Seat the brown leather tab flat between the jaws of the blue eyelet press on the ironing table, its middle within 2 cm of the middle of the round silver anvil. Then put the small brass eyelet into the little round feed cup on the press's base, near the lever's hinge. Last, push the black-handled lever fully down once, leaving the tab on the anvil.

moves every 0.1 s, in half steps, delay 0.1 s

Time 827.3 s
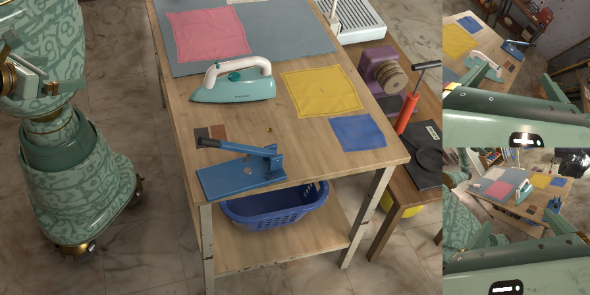C551 R420665430553551567580497439110e347695392 L480676553532550419421468448110e438709628

hold
L498498501
R500502500
R498506501e494502496 Le504500500
R498510501e489504493 L500498500
R500514500e493508494 Le509502501
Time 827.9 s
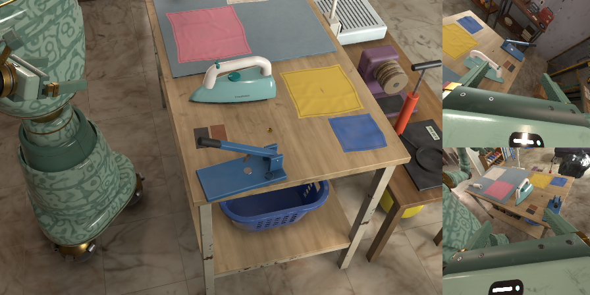C551 R420666430553551567580497439110e346695392 L480676553532550420421468448110e439709628

R500514500e496512495 Le509502501
R500518500e496516495 L498498501e509504501
R500522500e497518492 Le511502502
R500524500e497522492 Le511502502
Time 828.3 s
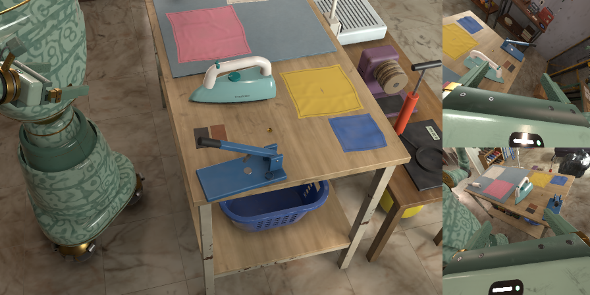C551 R420671430553551567580497439110e345698390 L479676553532550420421468448110e441710628

R500526500e500526494 Le511504502
R498528501e499528492 Le511504502
R498532501e499532492 L498498501e513504501
R500534500e501534491 L498496501e513502501
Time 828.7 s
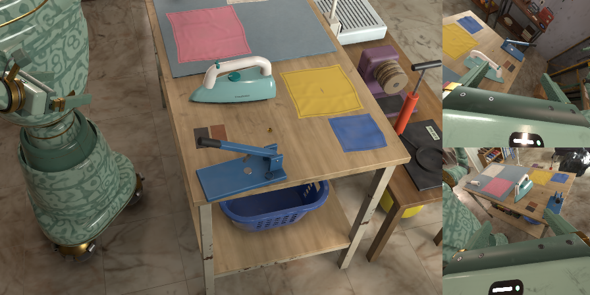C551 R421677430553551567579497439110e345705389 L479676553532550420421468448110e444711629

R500536500e501536491 Le511502502
R500538500e501538491 Le511504502
R498540501e500538489 Le509504501
R498542501e500540489 Le509504501
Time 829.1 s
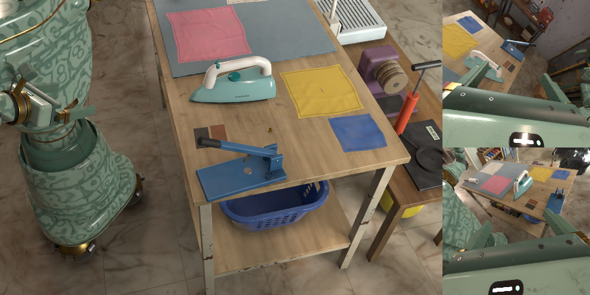C551 R421686430553551567580497439110e345713387 L479676553532550420421468448110e446711629

R500542500501500502500e503542490 L498498501e509504501
R500542500e501542491 Le506504500
R498544501e498542490 Le506504500
R498546501e498544490 L498498501e506504498
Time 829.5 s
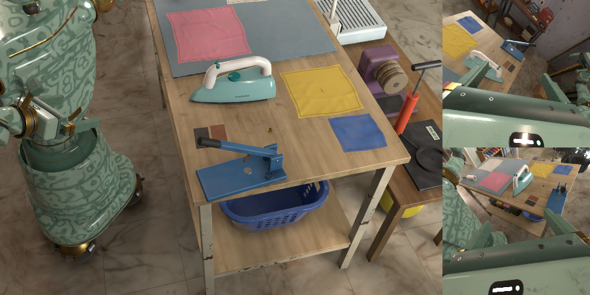C551 R421696430553552568579498439110e345722385 L479676553532550420421468448110e448711629

R500544500e503544490 Le506506498
R500538500e503540490 Le505506496
R498536501e503540490 Le502504495
R498538501e503542490 L499498503e504506494
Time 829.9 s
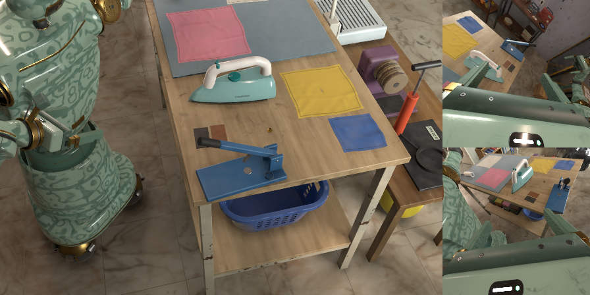C551 R421705430553551568579498439110e345732382 L479675553532550420421468448110e449712628

R498538501e505540490 Le505508492
R500540500e505542490 Le505508492
R500540500e505542490 Le503508490
R498538501e505542490 Le503508490
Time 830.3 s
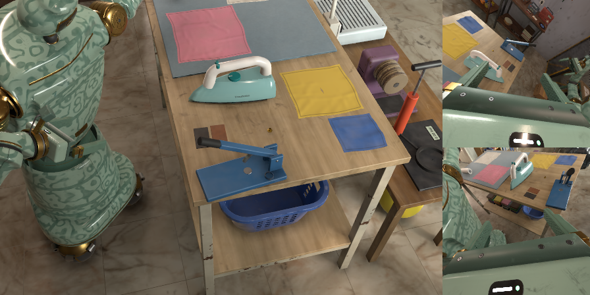C551 R421714430553551568579498439110e346741380 L480675553532550420421468448110e450713626

R498538501e505542490 L498500501e502508489
R499538503e505540490 Le504508488
R499536503e505540490 Le503510486
R498534501e507538489 L497500499e503510486
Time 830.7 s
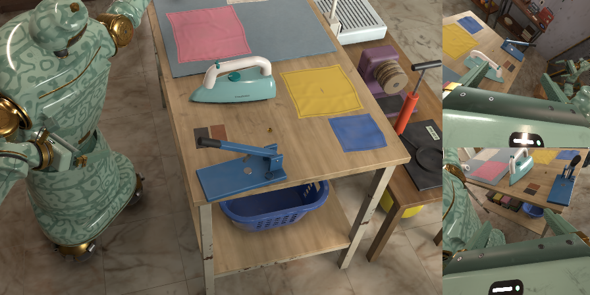C551 R421723430553551568579498439110e347750378 L480676553532550420421468448110e451714623

R498532501e509538490 Le503510484
R498530501e507534491 Le501508487
R498528501e504530492 Le501508487
R498524501e502524493 Le502506489
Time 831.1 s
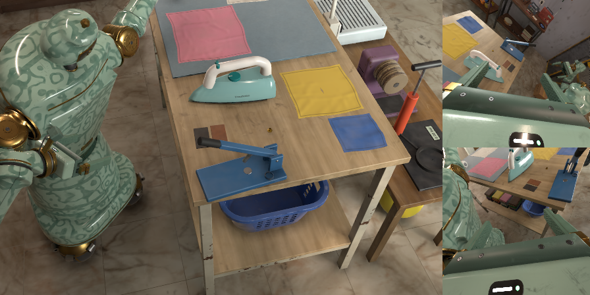C551 R421730430553551568579498439110e348757376 L479676553532550420421468448110e451716620

R498522501e500522496 Le501506491
R499518503499500498500e500518496 Le501506491
R499516503e500516496 L500502500
R498514501e501514497
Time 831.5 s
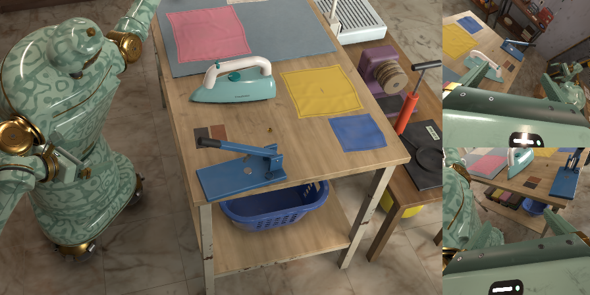C551 R421734430553551567579497439110e348761375 L479676553532550420421468448110e452717618

R498510501e499508498
R496506501e497504499
R498504501
hold
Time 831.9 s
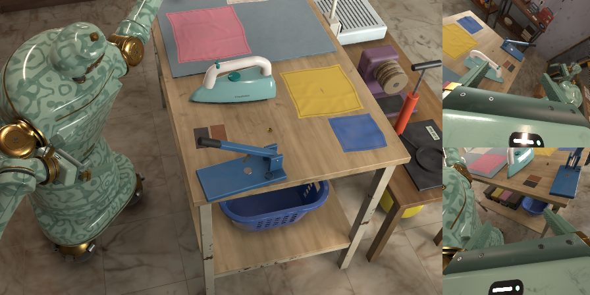C551 R420735430553551567579497439110e348763374 L480676553532550420421468448110e452717617

hold
hold
R518506515499502503500
R541512530497506503497
R563518543496512506500
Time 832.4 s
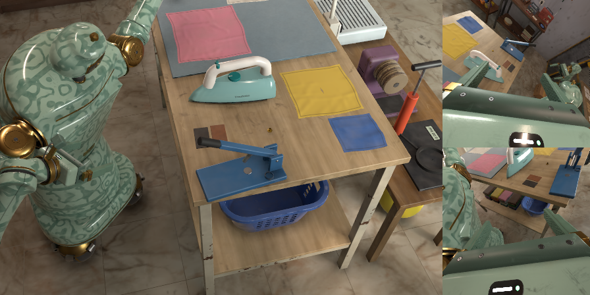C551 R423736432553552567579498438110e353762374 L479676553532550420421468448110e452717617

R576522551497516510495
R582524555495520510500
R583524557493524511500
R583522557493526511500
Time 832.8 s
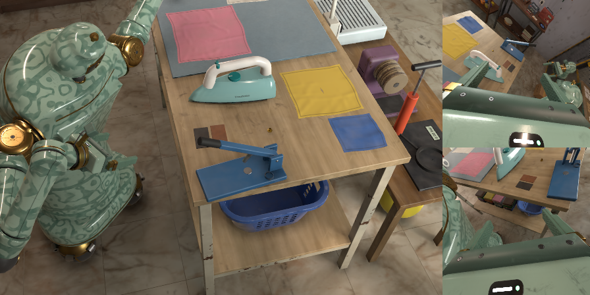C551 R440742443557559557570501429104e374758375 L480676553532550420421468448110e452717617

R582522555495528510496
R584524554495530510500
R582524555493530511500
R582524555495530510500
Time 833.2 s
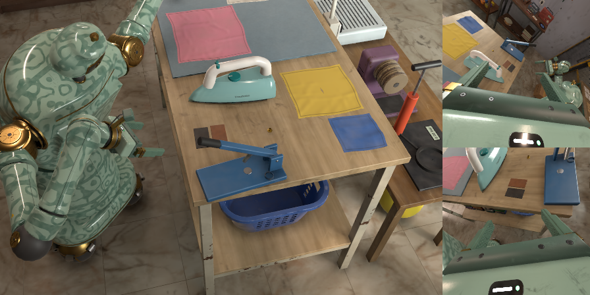C551 R458747455562567542554503416100e395750383 L480676553532550420421468448110e452717617

R582524555495530508497
R582524555494530507500e583472568
R582524555496528506500
R582526555496526506500
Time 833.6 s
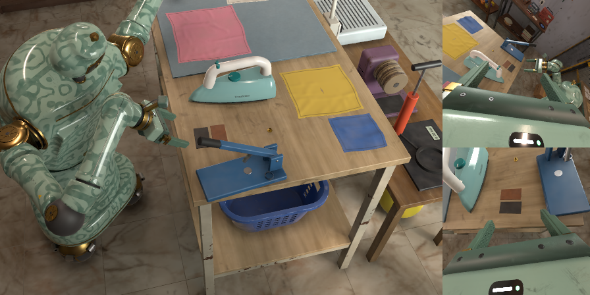C551 R476753467564573525534502406097e413744397 L480676553532550420421468448110e452717617

R580526554496524506500
R567526548497520503500
R550524537498514501500
R532522524500508500500
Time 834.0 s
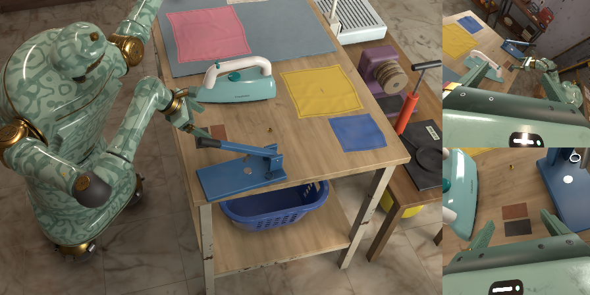C551 R492759478564576512519500402097e424741412 L480676553532550420421468448110e452717617

R520518514500504500500
R511510507
R503504503499502498500
hold
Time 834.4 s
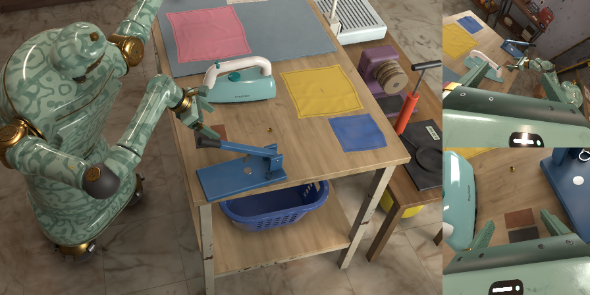C551 R496762480564576510516500401097e425742415 L480676553532550420421468448110e452717617

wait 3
R497498499
hold
R498496501
hold
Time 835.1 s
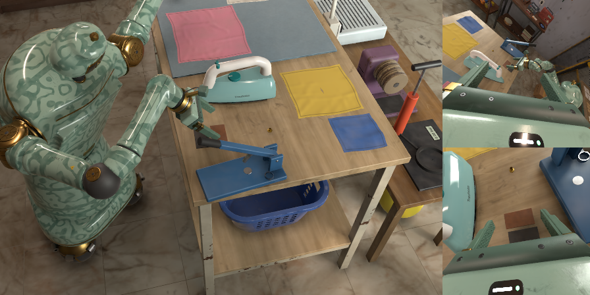C551 R496762480565576509515499401097e425742415 L480676553532550420421468448110e452717617

hold
hold
R500512500
R500528500
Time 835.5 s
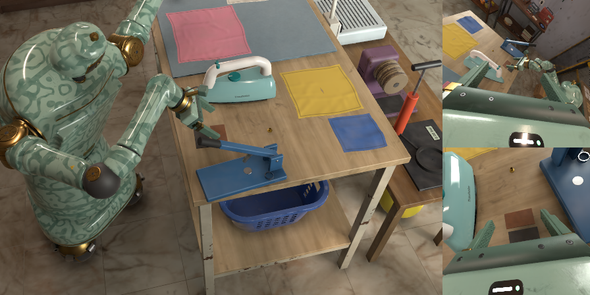C551 R496763481565576509515499401097e425742415 L480676553532550420421468448110e452717617

R499538498503500501500e497512491
R499538498e496512489
R500534500
R500526500
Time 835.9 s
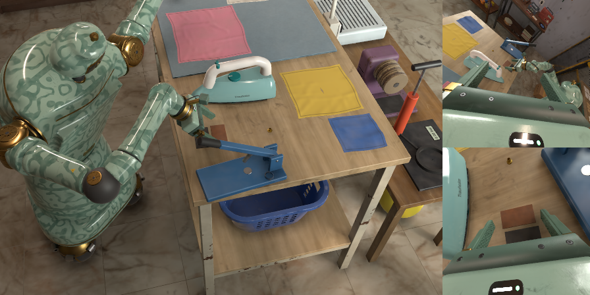C551 R496772480564576510515500401097e425746414 L480676553532550420421468448110e452717617

R498514501
R498506501 L496498501
hold
hold
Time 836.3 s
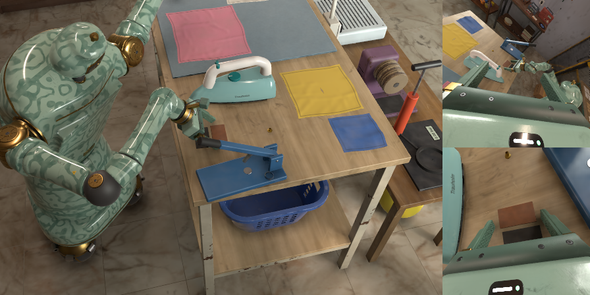C551 R496774480565576510515500401097e425747413 L479676553532550420421468448110e452717617

R500500500500498500479
hold
hold
R498500501500500500495
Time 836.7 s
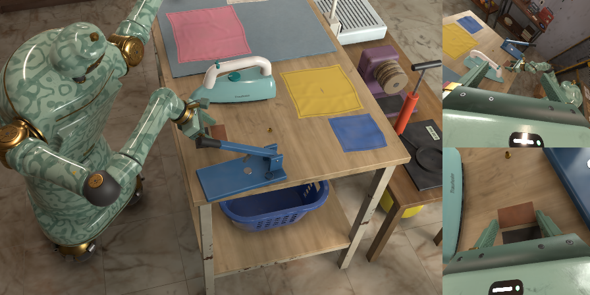C551 R496774480565576510516500401079e425747413 L480676553532550420421468448110e452717617

hold
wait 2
R504484492501508502500
R508470482501518504500
R516468468500526506500
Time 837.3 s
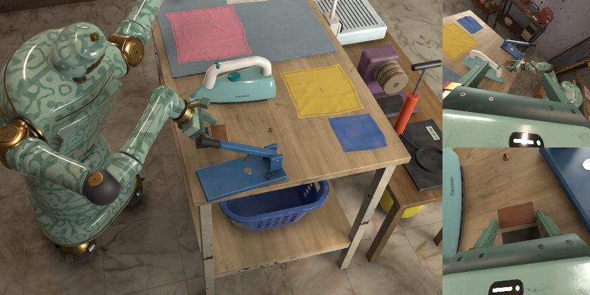C551 R497771478564577507510501400079e425744414 L480676553532550420421468448110e452717617

R522476456500534506500e500458513
R523484453500536504500e499456513
R522490456499536503500e502466518
R520494456499538503500e503472520
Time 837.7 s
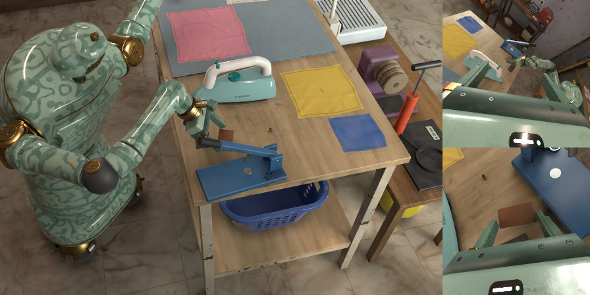C551 R502767468561579490483501401079e425736417 L479676553532550420421468448110e452717617

R520498456499538503500e501468521
R521498458498536501500e502472523
R522498460497536499500e505482526
R523498458497538497500e504480528
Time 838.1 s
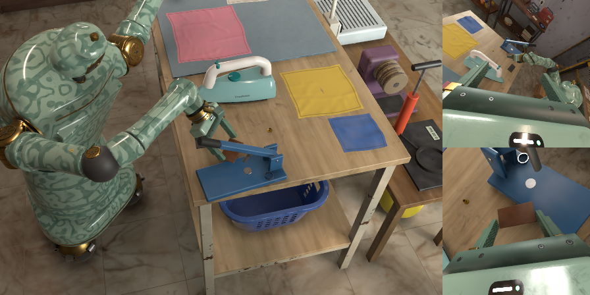C551 R507767459555579473456500410079e426731422 L480676553532550420421468448110e452717617

R525500457497536497500e505480532
R525500459499532496500
R527502462498528494500
R526504467496522495500
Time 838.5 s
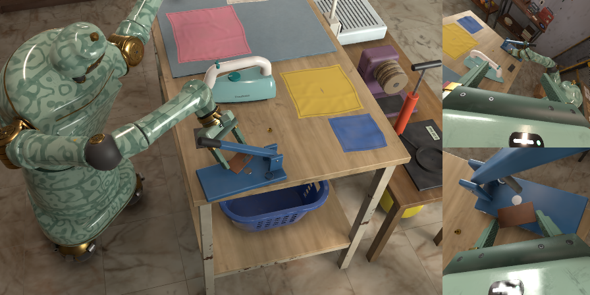C551 R513767449549577459435500424079e428729429 L480676553532550420421468448110e452717617

R522506473497516497500
R513508483499510498500
R505512492
hold
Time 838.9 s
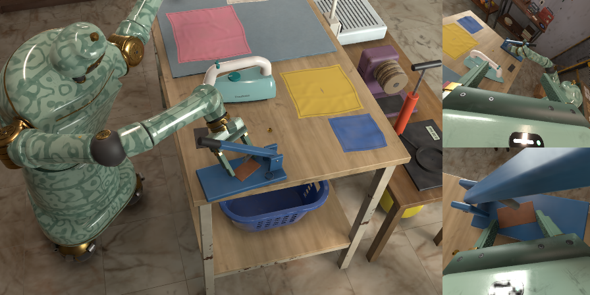C551 R516768445546575454429500430079e430731432 L479676553532550420421468448110e451717617

R501510497
hold
hold
R500500500500500500500
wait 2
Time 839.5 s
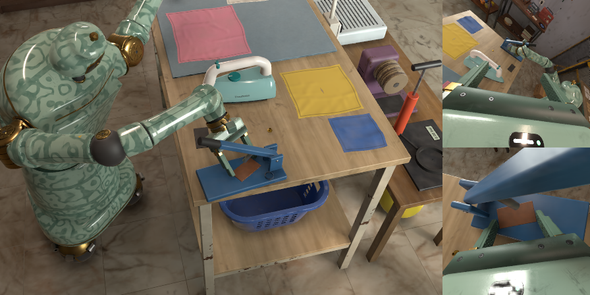C551 R517768445546575453429500430079e430731432 L480676553532550420421468448110e452717617

hold
R500500500500500500512
hold
hold
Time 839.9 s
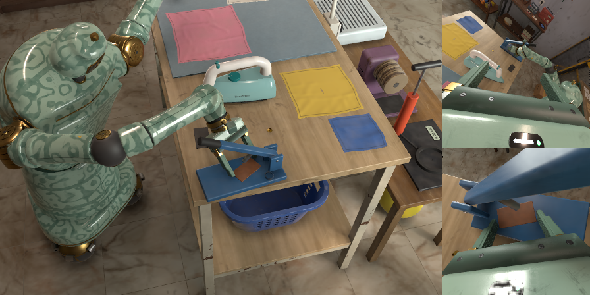C551 R517768445546575453429500430091e430731433 L480676553532550420421468448110e452717617

R494492513502490499500
R489482534504480499500
R496476553504466494500
R512480566504454492497
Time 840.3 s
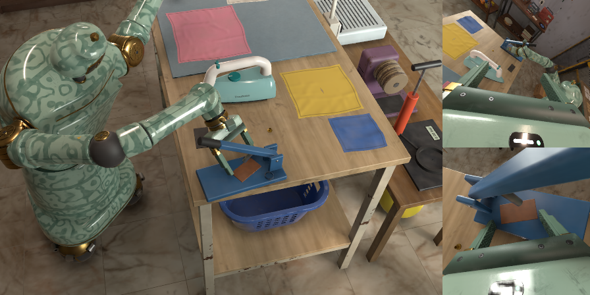C551 R516766450552576459436502423091e428729429 L480676553532550420421468448110e452717617

R522488566503448490500
R525492563501446487480
R528492560498448484500
R530494557498448482478
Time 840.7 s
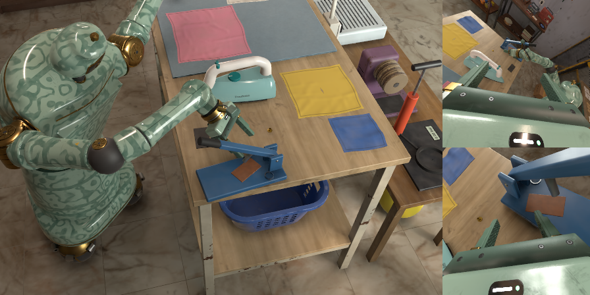C551 R521764464568571484471506404068e429734426 L480676553532550420421468448110e452717617

R532496558497448480500
R534498558496450478486
R535500553497456480500
R532502546498466482500
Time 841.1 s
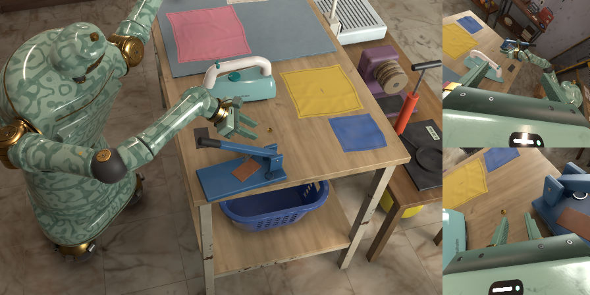C551 R528764477579561510509504401032e430742426 L480676553532550420421468448110e452717617

R528506535498476484500
R524508525500484487500
R516506513500490494500
hold
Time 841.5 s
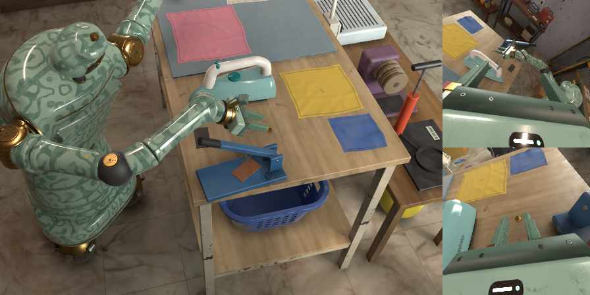C551 R534765484582553522526501403032e432747429 L480676553532550420421468448110e452717617

hold
hold
hold
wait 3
R502500499
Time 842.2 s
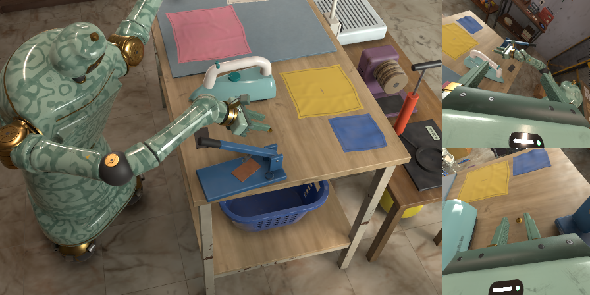C551 R534766484581553523527500404032e432748429 L480676553532550420421468448110e452717617

R514510503
R526520507
R521528505
R510530503
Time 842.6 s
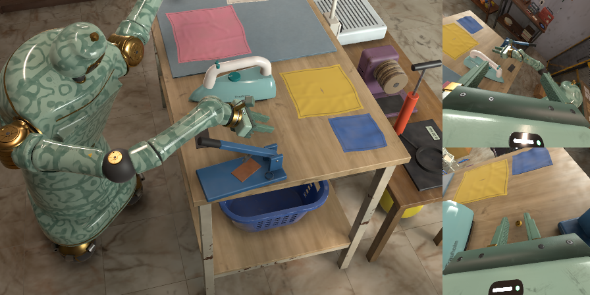C551 R539770485581553523527500404032e433750434 L480676553532550420421468448110e452717617

R503520501
R500508500
hold
hold
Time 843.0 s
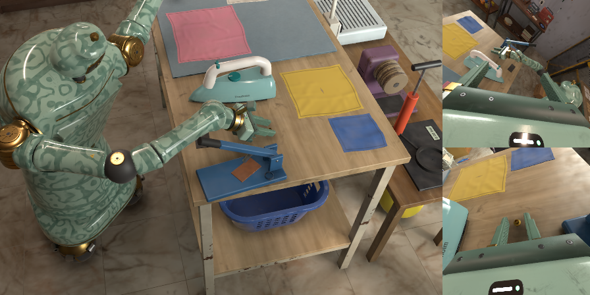C551 R539773485582553523527500404032e433752434 L480676553532550420421468448110e452717617

R498498501499500498477
hold
hold
hold
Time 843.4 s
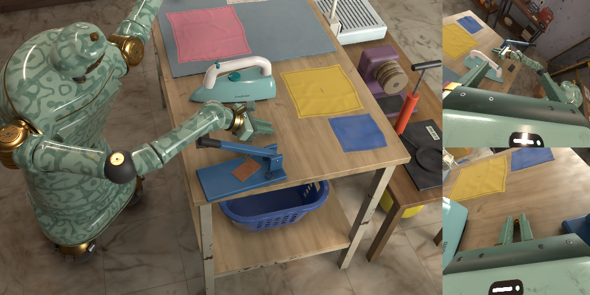C551 R539773485582553523527500404015e433752434 L480676553532550420421468448110e452717617

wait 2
R495474498500500500490
R490444495
R484416491
R480400486
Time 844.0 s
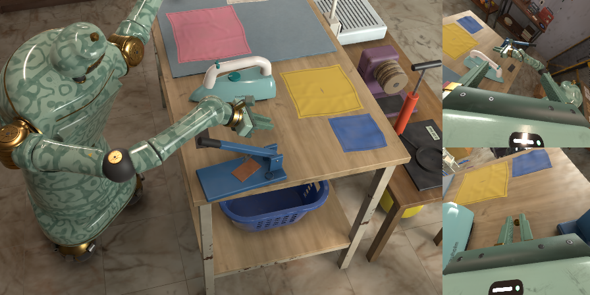C551 R537762484582552523527500404015e432746432 L480676553532550420421468448110e452717617

R479394478
R479396472500498500500
R477398461500494500500
R476404453500492500500
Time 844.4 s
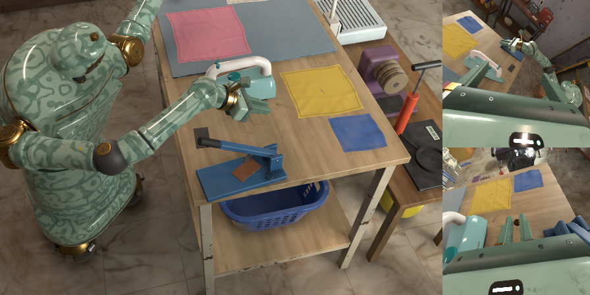C551 R533740478581553525529500404015e429734428 L480676553532550420421468448110e452717617

R477414438501490497500
R479424427501490497500
R481440415501488497500
R481456407501486497500
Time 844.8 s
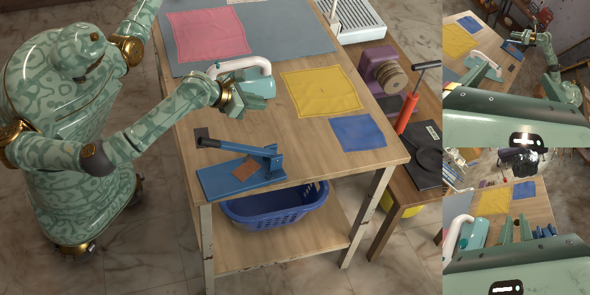C551 R528723462580551531536500407015e424727420 L480676553532550420421468448110e452717617

R482476400501486497500
R485490397501486497500
R489504395501486497500
R490518397501486497500
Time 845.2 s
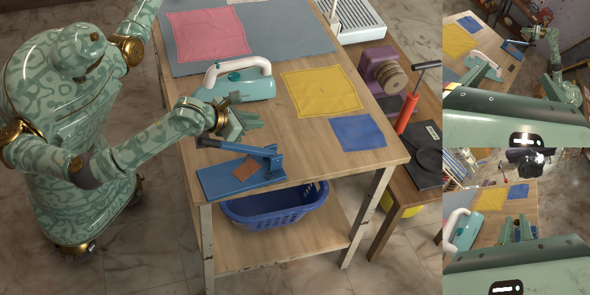C551 R525720440577550540546501411015e420729411 L480676553532550420421468448110e452717617

R491540407501486497500
R497562422500486496500
R504584454500488496500
R508598486501488497500
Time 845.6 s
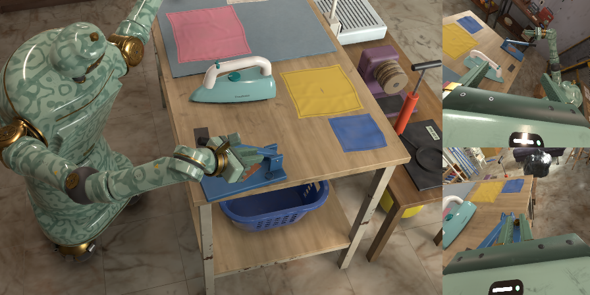C551 R524734423573547549555501417015e418738405 L480676553532550420421468448110e452717617

R510600515501490497500
R512596532501490497500
R510584539501492497500
R510570539501494497500
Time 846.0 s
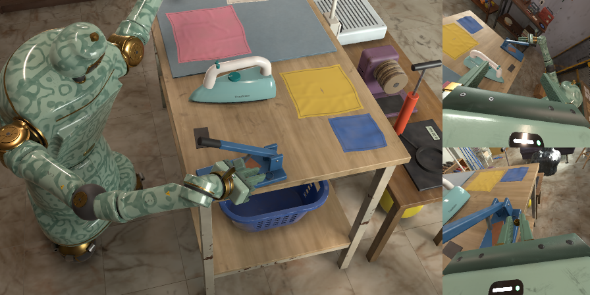C551 R527755428570546555561500421015e419752404 L480676553532550420421468448110e452717617

R507550531
R504534522500496500500
R500520513
R500508506
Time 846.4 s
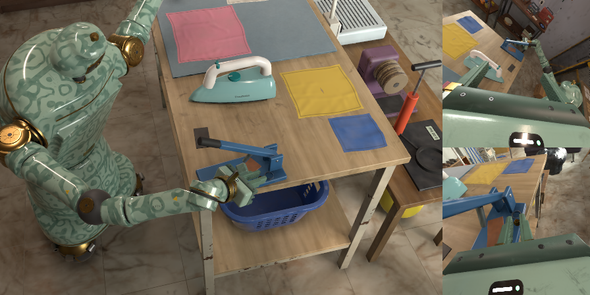C551 R528764434569545557563500423015e420757406 L480676553532550420421468448110e452717617

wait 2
R498498501
hold
R501498502
R510498511
R520500520
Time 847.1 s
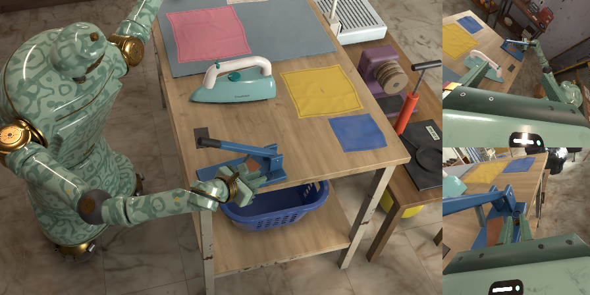C551 R529764434569545557563500423015e421757407 L480676553532550420421468448110e452717617

R525502523
R525504521
R516506515
R507508508
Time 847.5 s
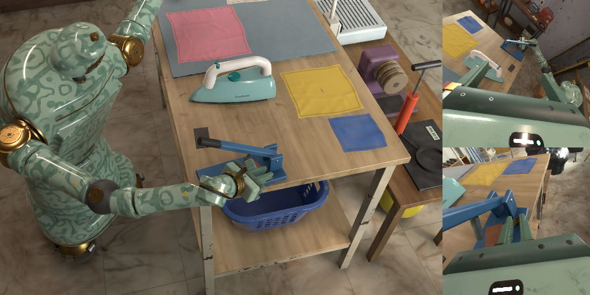C551 R534765439569545557564500423015e426755414 L480676553532550420421468448110e452717617

R503510501
R500508500
R498504501
R498502501
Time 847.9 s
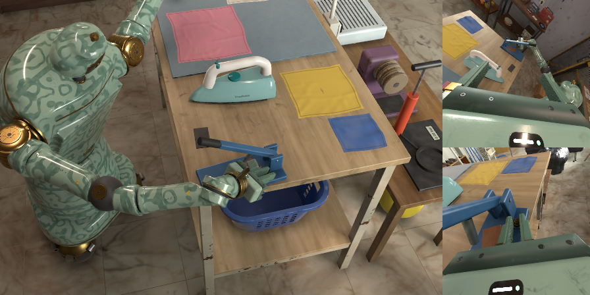C551 R535767439569545557563500423015e426756415 L480676553532550420421468448110e452717617

hold
hold
R498502501501500502510
R498502501501500502506
hold
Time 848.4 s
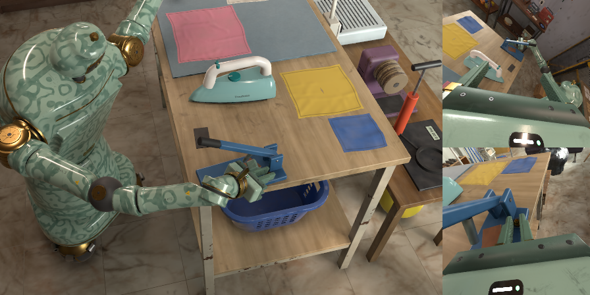C551 R535767439569545557563500423025e426756415 L479676553532550420421468448110e452717617

R500502500
R497496497500500500500
R488486492
R480472480499500498500
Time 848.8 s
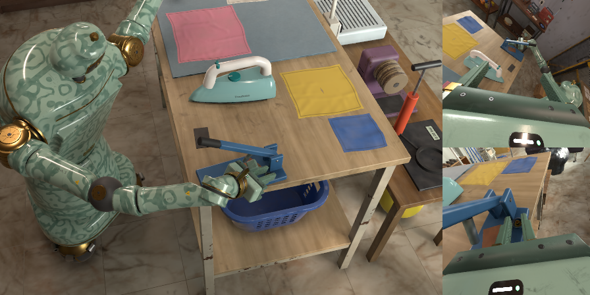C551 R534767439569545557563500423021e425756413 L480676553532550420421468448110e452717617

R472462464
R464452449
R456440439
R448428440498502505479
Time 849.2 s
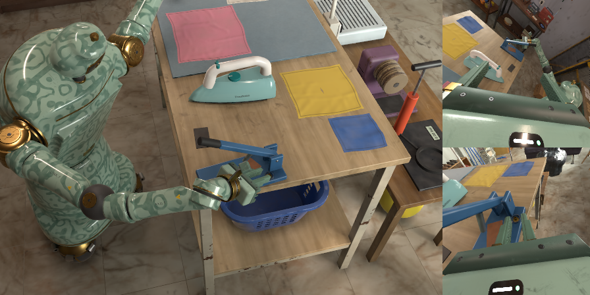C551 R528758430570544557563500422021e419753404 L480676553532550420421468448110e452717617

R443422451494506513500
R443422468490510519500
R448424485486514525500
R452428503485516529500
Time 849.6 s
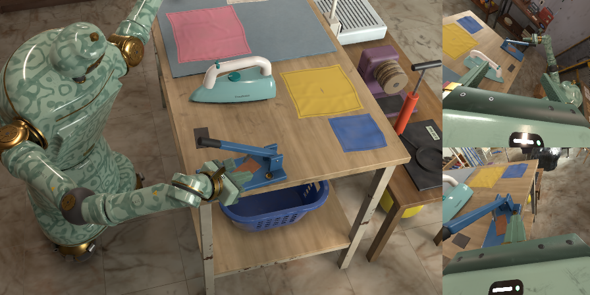C551 R516742420568554550558502419000e412739398 L480676553532550420421468448110e452717617

R455432517485518529500
R457438529483518530500
R457440535483518528500
R458442541484518525500
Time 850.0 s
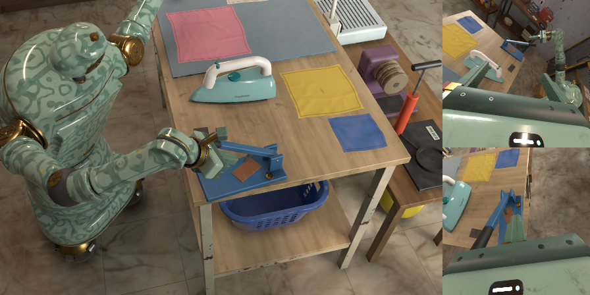C551 R507727424560573533545503411000e411721404 L480676553532550420421468448110e452717617

R460450542487516522500
R466464540489512517500
R472482534493508509500e497478516
R481496524496504506500e500496504
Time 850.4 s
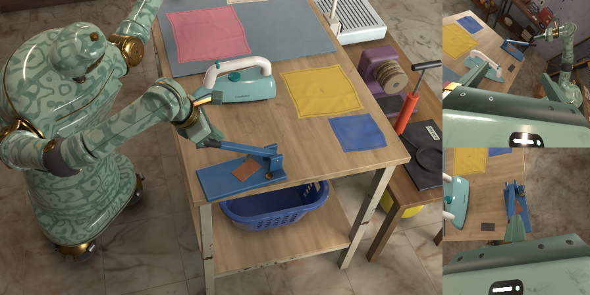C551 R499717433551584519535500406000e410711412 L480676553532550420421468448110e452717617

R490502512
hold
R499498503
hold
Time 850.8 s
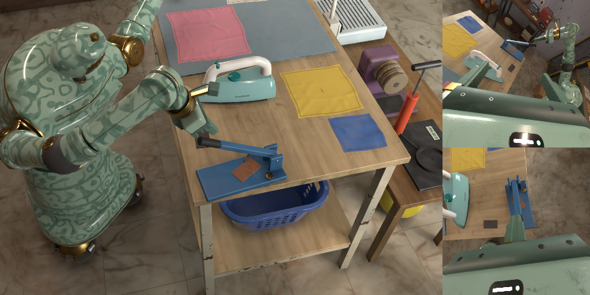C551 R497718435550585518533500406000e410711412 L480676553532550420421468448110e452717617

hold
hold
R505518502
R508538504
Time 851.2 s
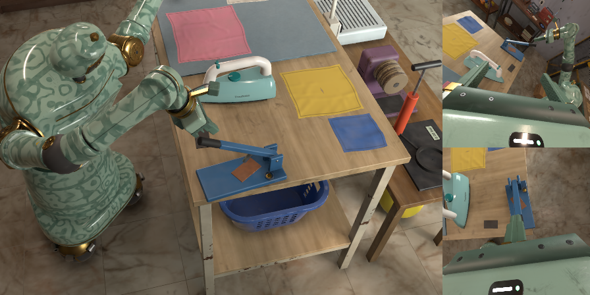C551 R498719436550585518534500406000e410712412 L479676553532550420421468448110e452717617

R495542498
R478540493
R468546488
R464562488499500503500
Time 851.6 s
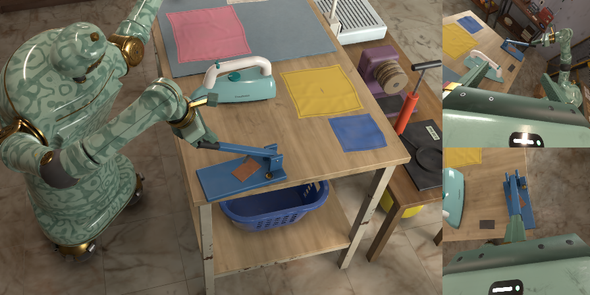C551 R495729435551584518534500406000e407718403 L480676553532550420421468448110e452717617

R465572487499500503500
R471574490
R478572491
R483566494
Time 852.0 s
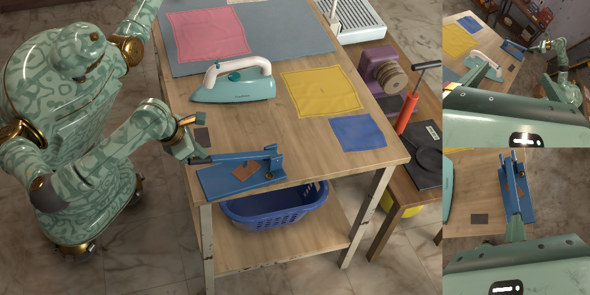C551 R489743433552584518534499406000e402727393 L479676553532550420421468448110e452717617

R488552496
R492540496
R495526498
hold
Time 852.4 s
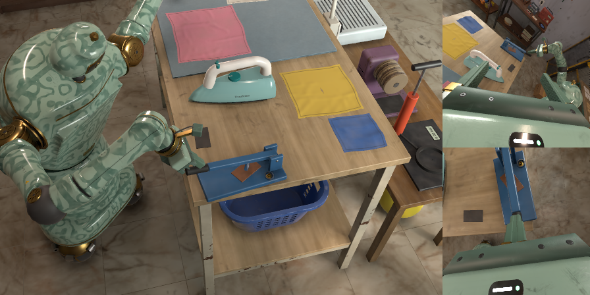C551 R488749432552584518534499406000e401731390 L479676553532550420421468448110e452717617

R497514499
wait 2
R497516499
R497520499
R497522499
R497522499
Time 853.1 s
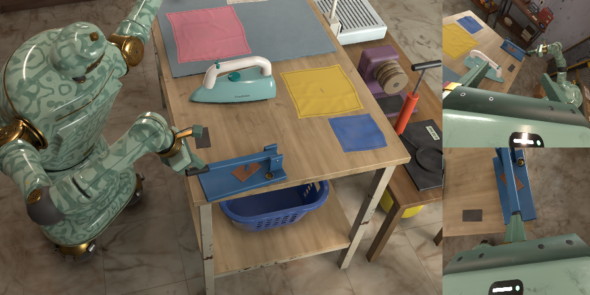C551 R488750432551584518534499406000e400732390 L479676553532550420421468448110e452717617

R499524498
R499524498
R499524498
R499526498
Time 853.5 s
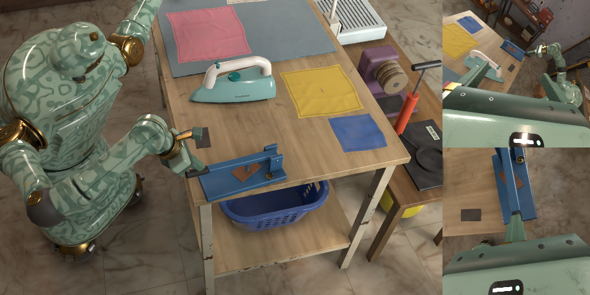C551 R488751432552584518534499406000e400733390 L479676553532550420421468448110e452717617

R501500497500500500500
R500502500500500504500
hold
R499514498
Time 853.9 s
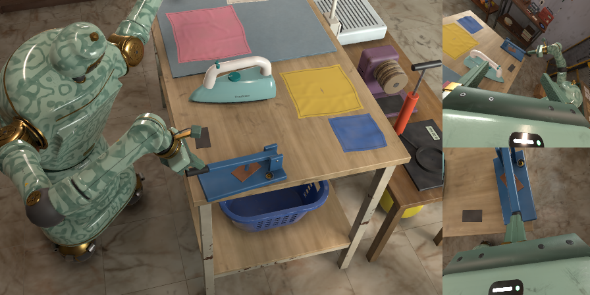C551 R488750432552584518534499406000e400732390 L479676553532550420421468448110e452717617

hold
hold
R503488501500502504500
R509462501
R517442505500500504500
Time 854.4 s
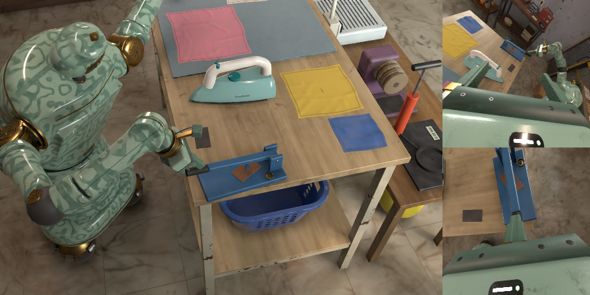C551 R488746432552584518533499406000e401728392 L479676553532550420421468448110e452717617

R522434507
R531430510
R536430512
R531432510
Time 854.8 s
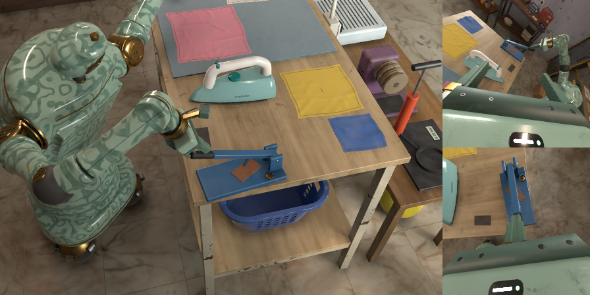C551 R494730434551584518534500406000e408717404 L479676553532550420421468448110e452717617

R520430508501500502540
R496420501
R476412498500500500540
R467424497499500498530
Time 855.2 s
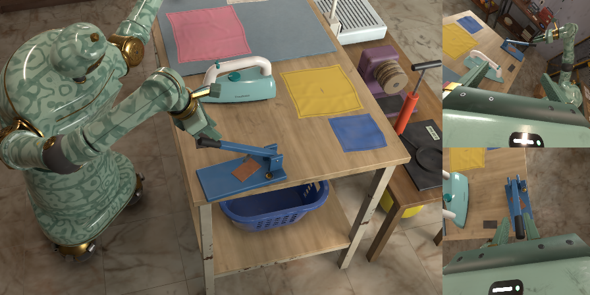C551 R496714435550585518533500406053e409707416 L480676553532550420421468448110e452717617

R467442497
R480468499
R492488501
hold
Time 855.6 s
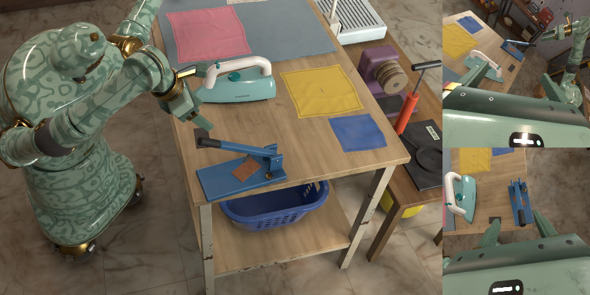C551 R491703435550585518533500406070e407702418 L479676553532550420421468448110e451717617

hold
hold
R500500500
hold
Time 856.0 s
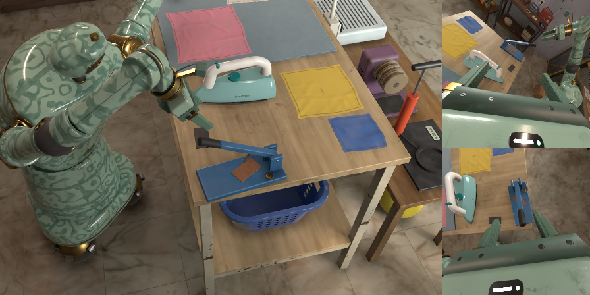C551 R491703435550585518533500406070e407702418 L480676553532550420421468448110e451717617

hold
hold
hold
hold
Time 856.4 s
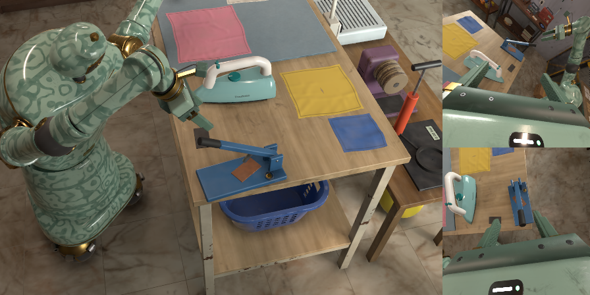C551 R491703435550585518533500406070e407702418 L480676553532550420421468448110e451717617

done
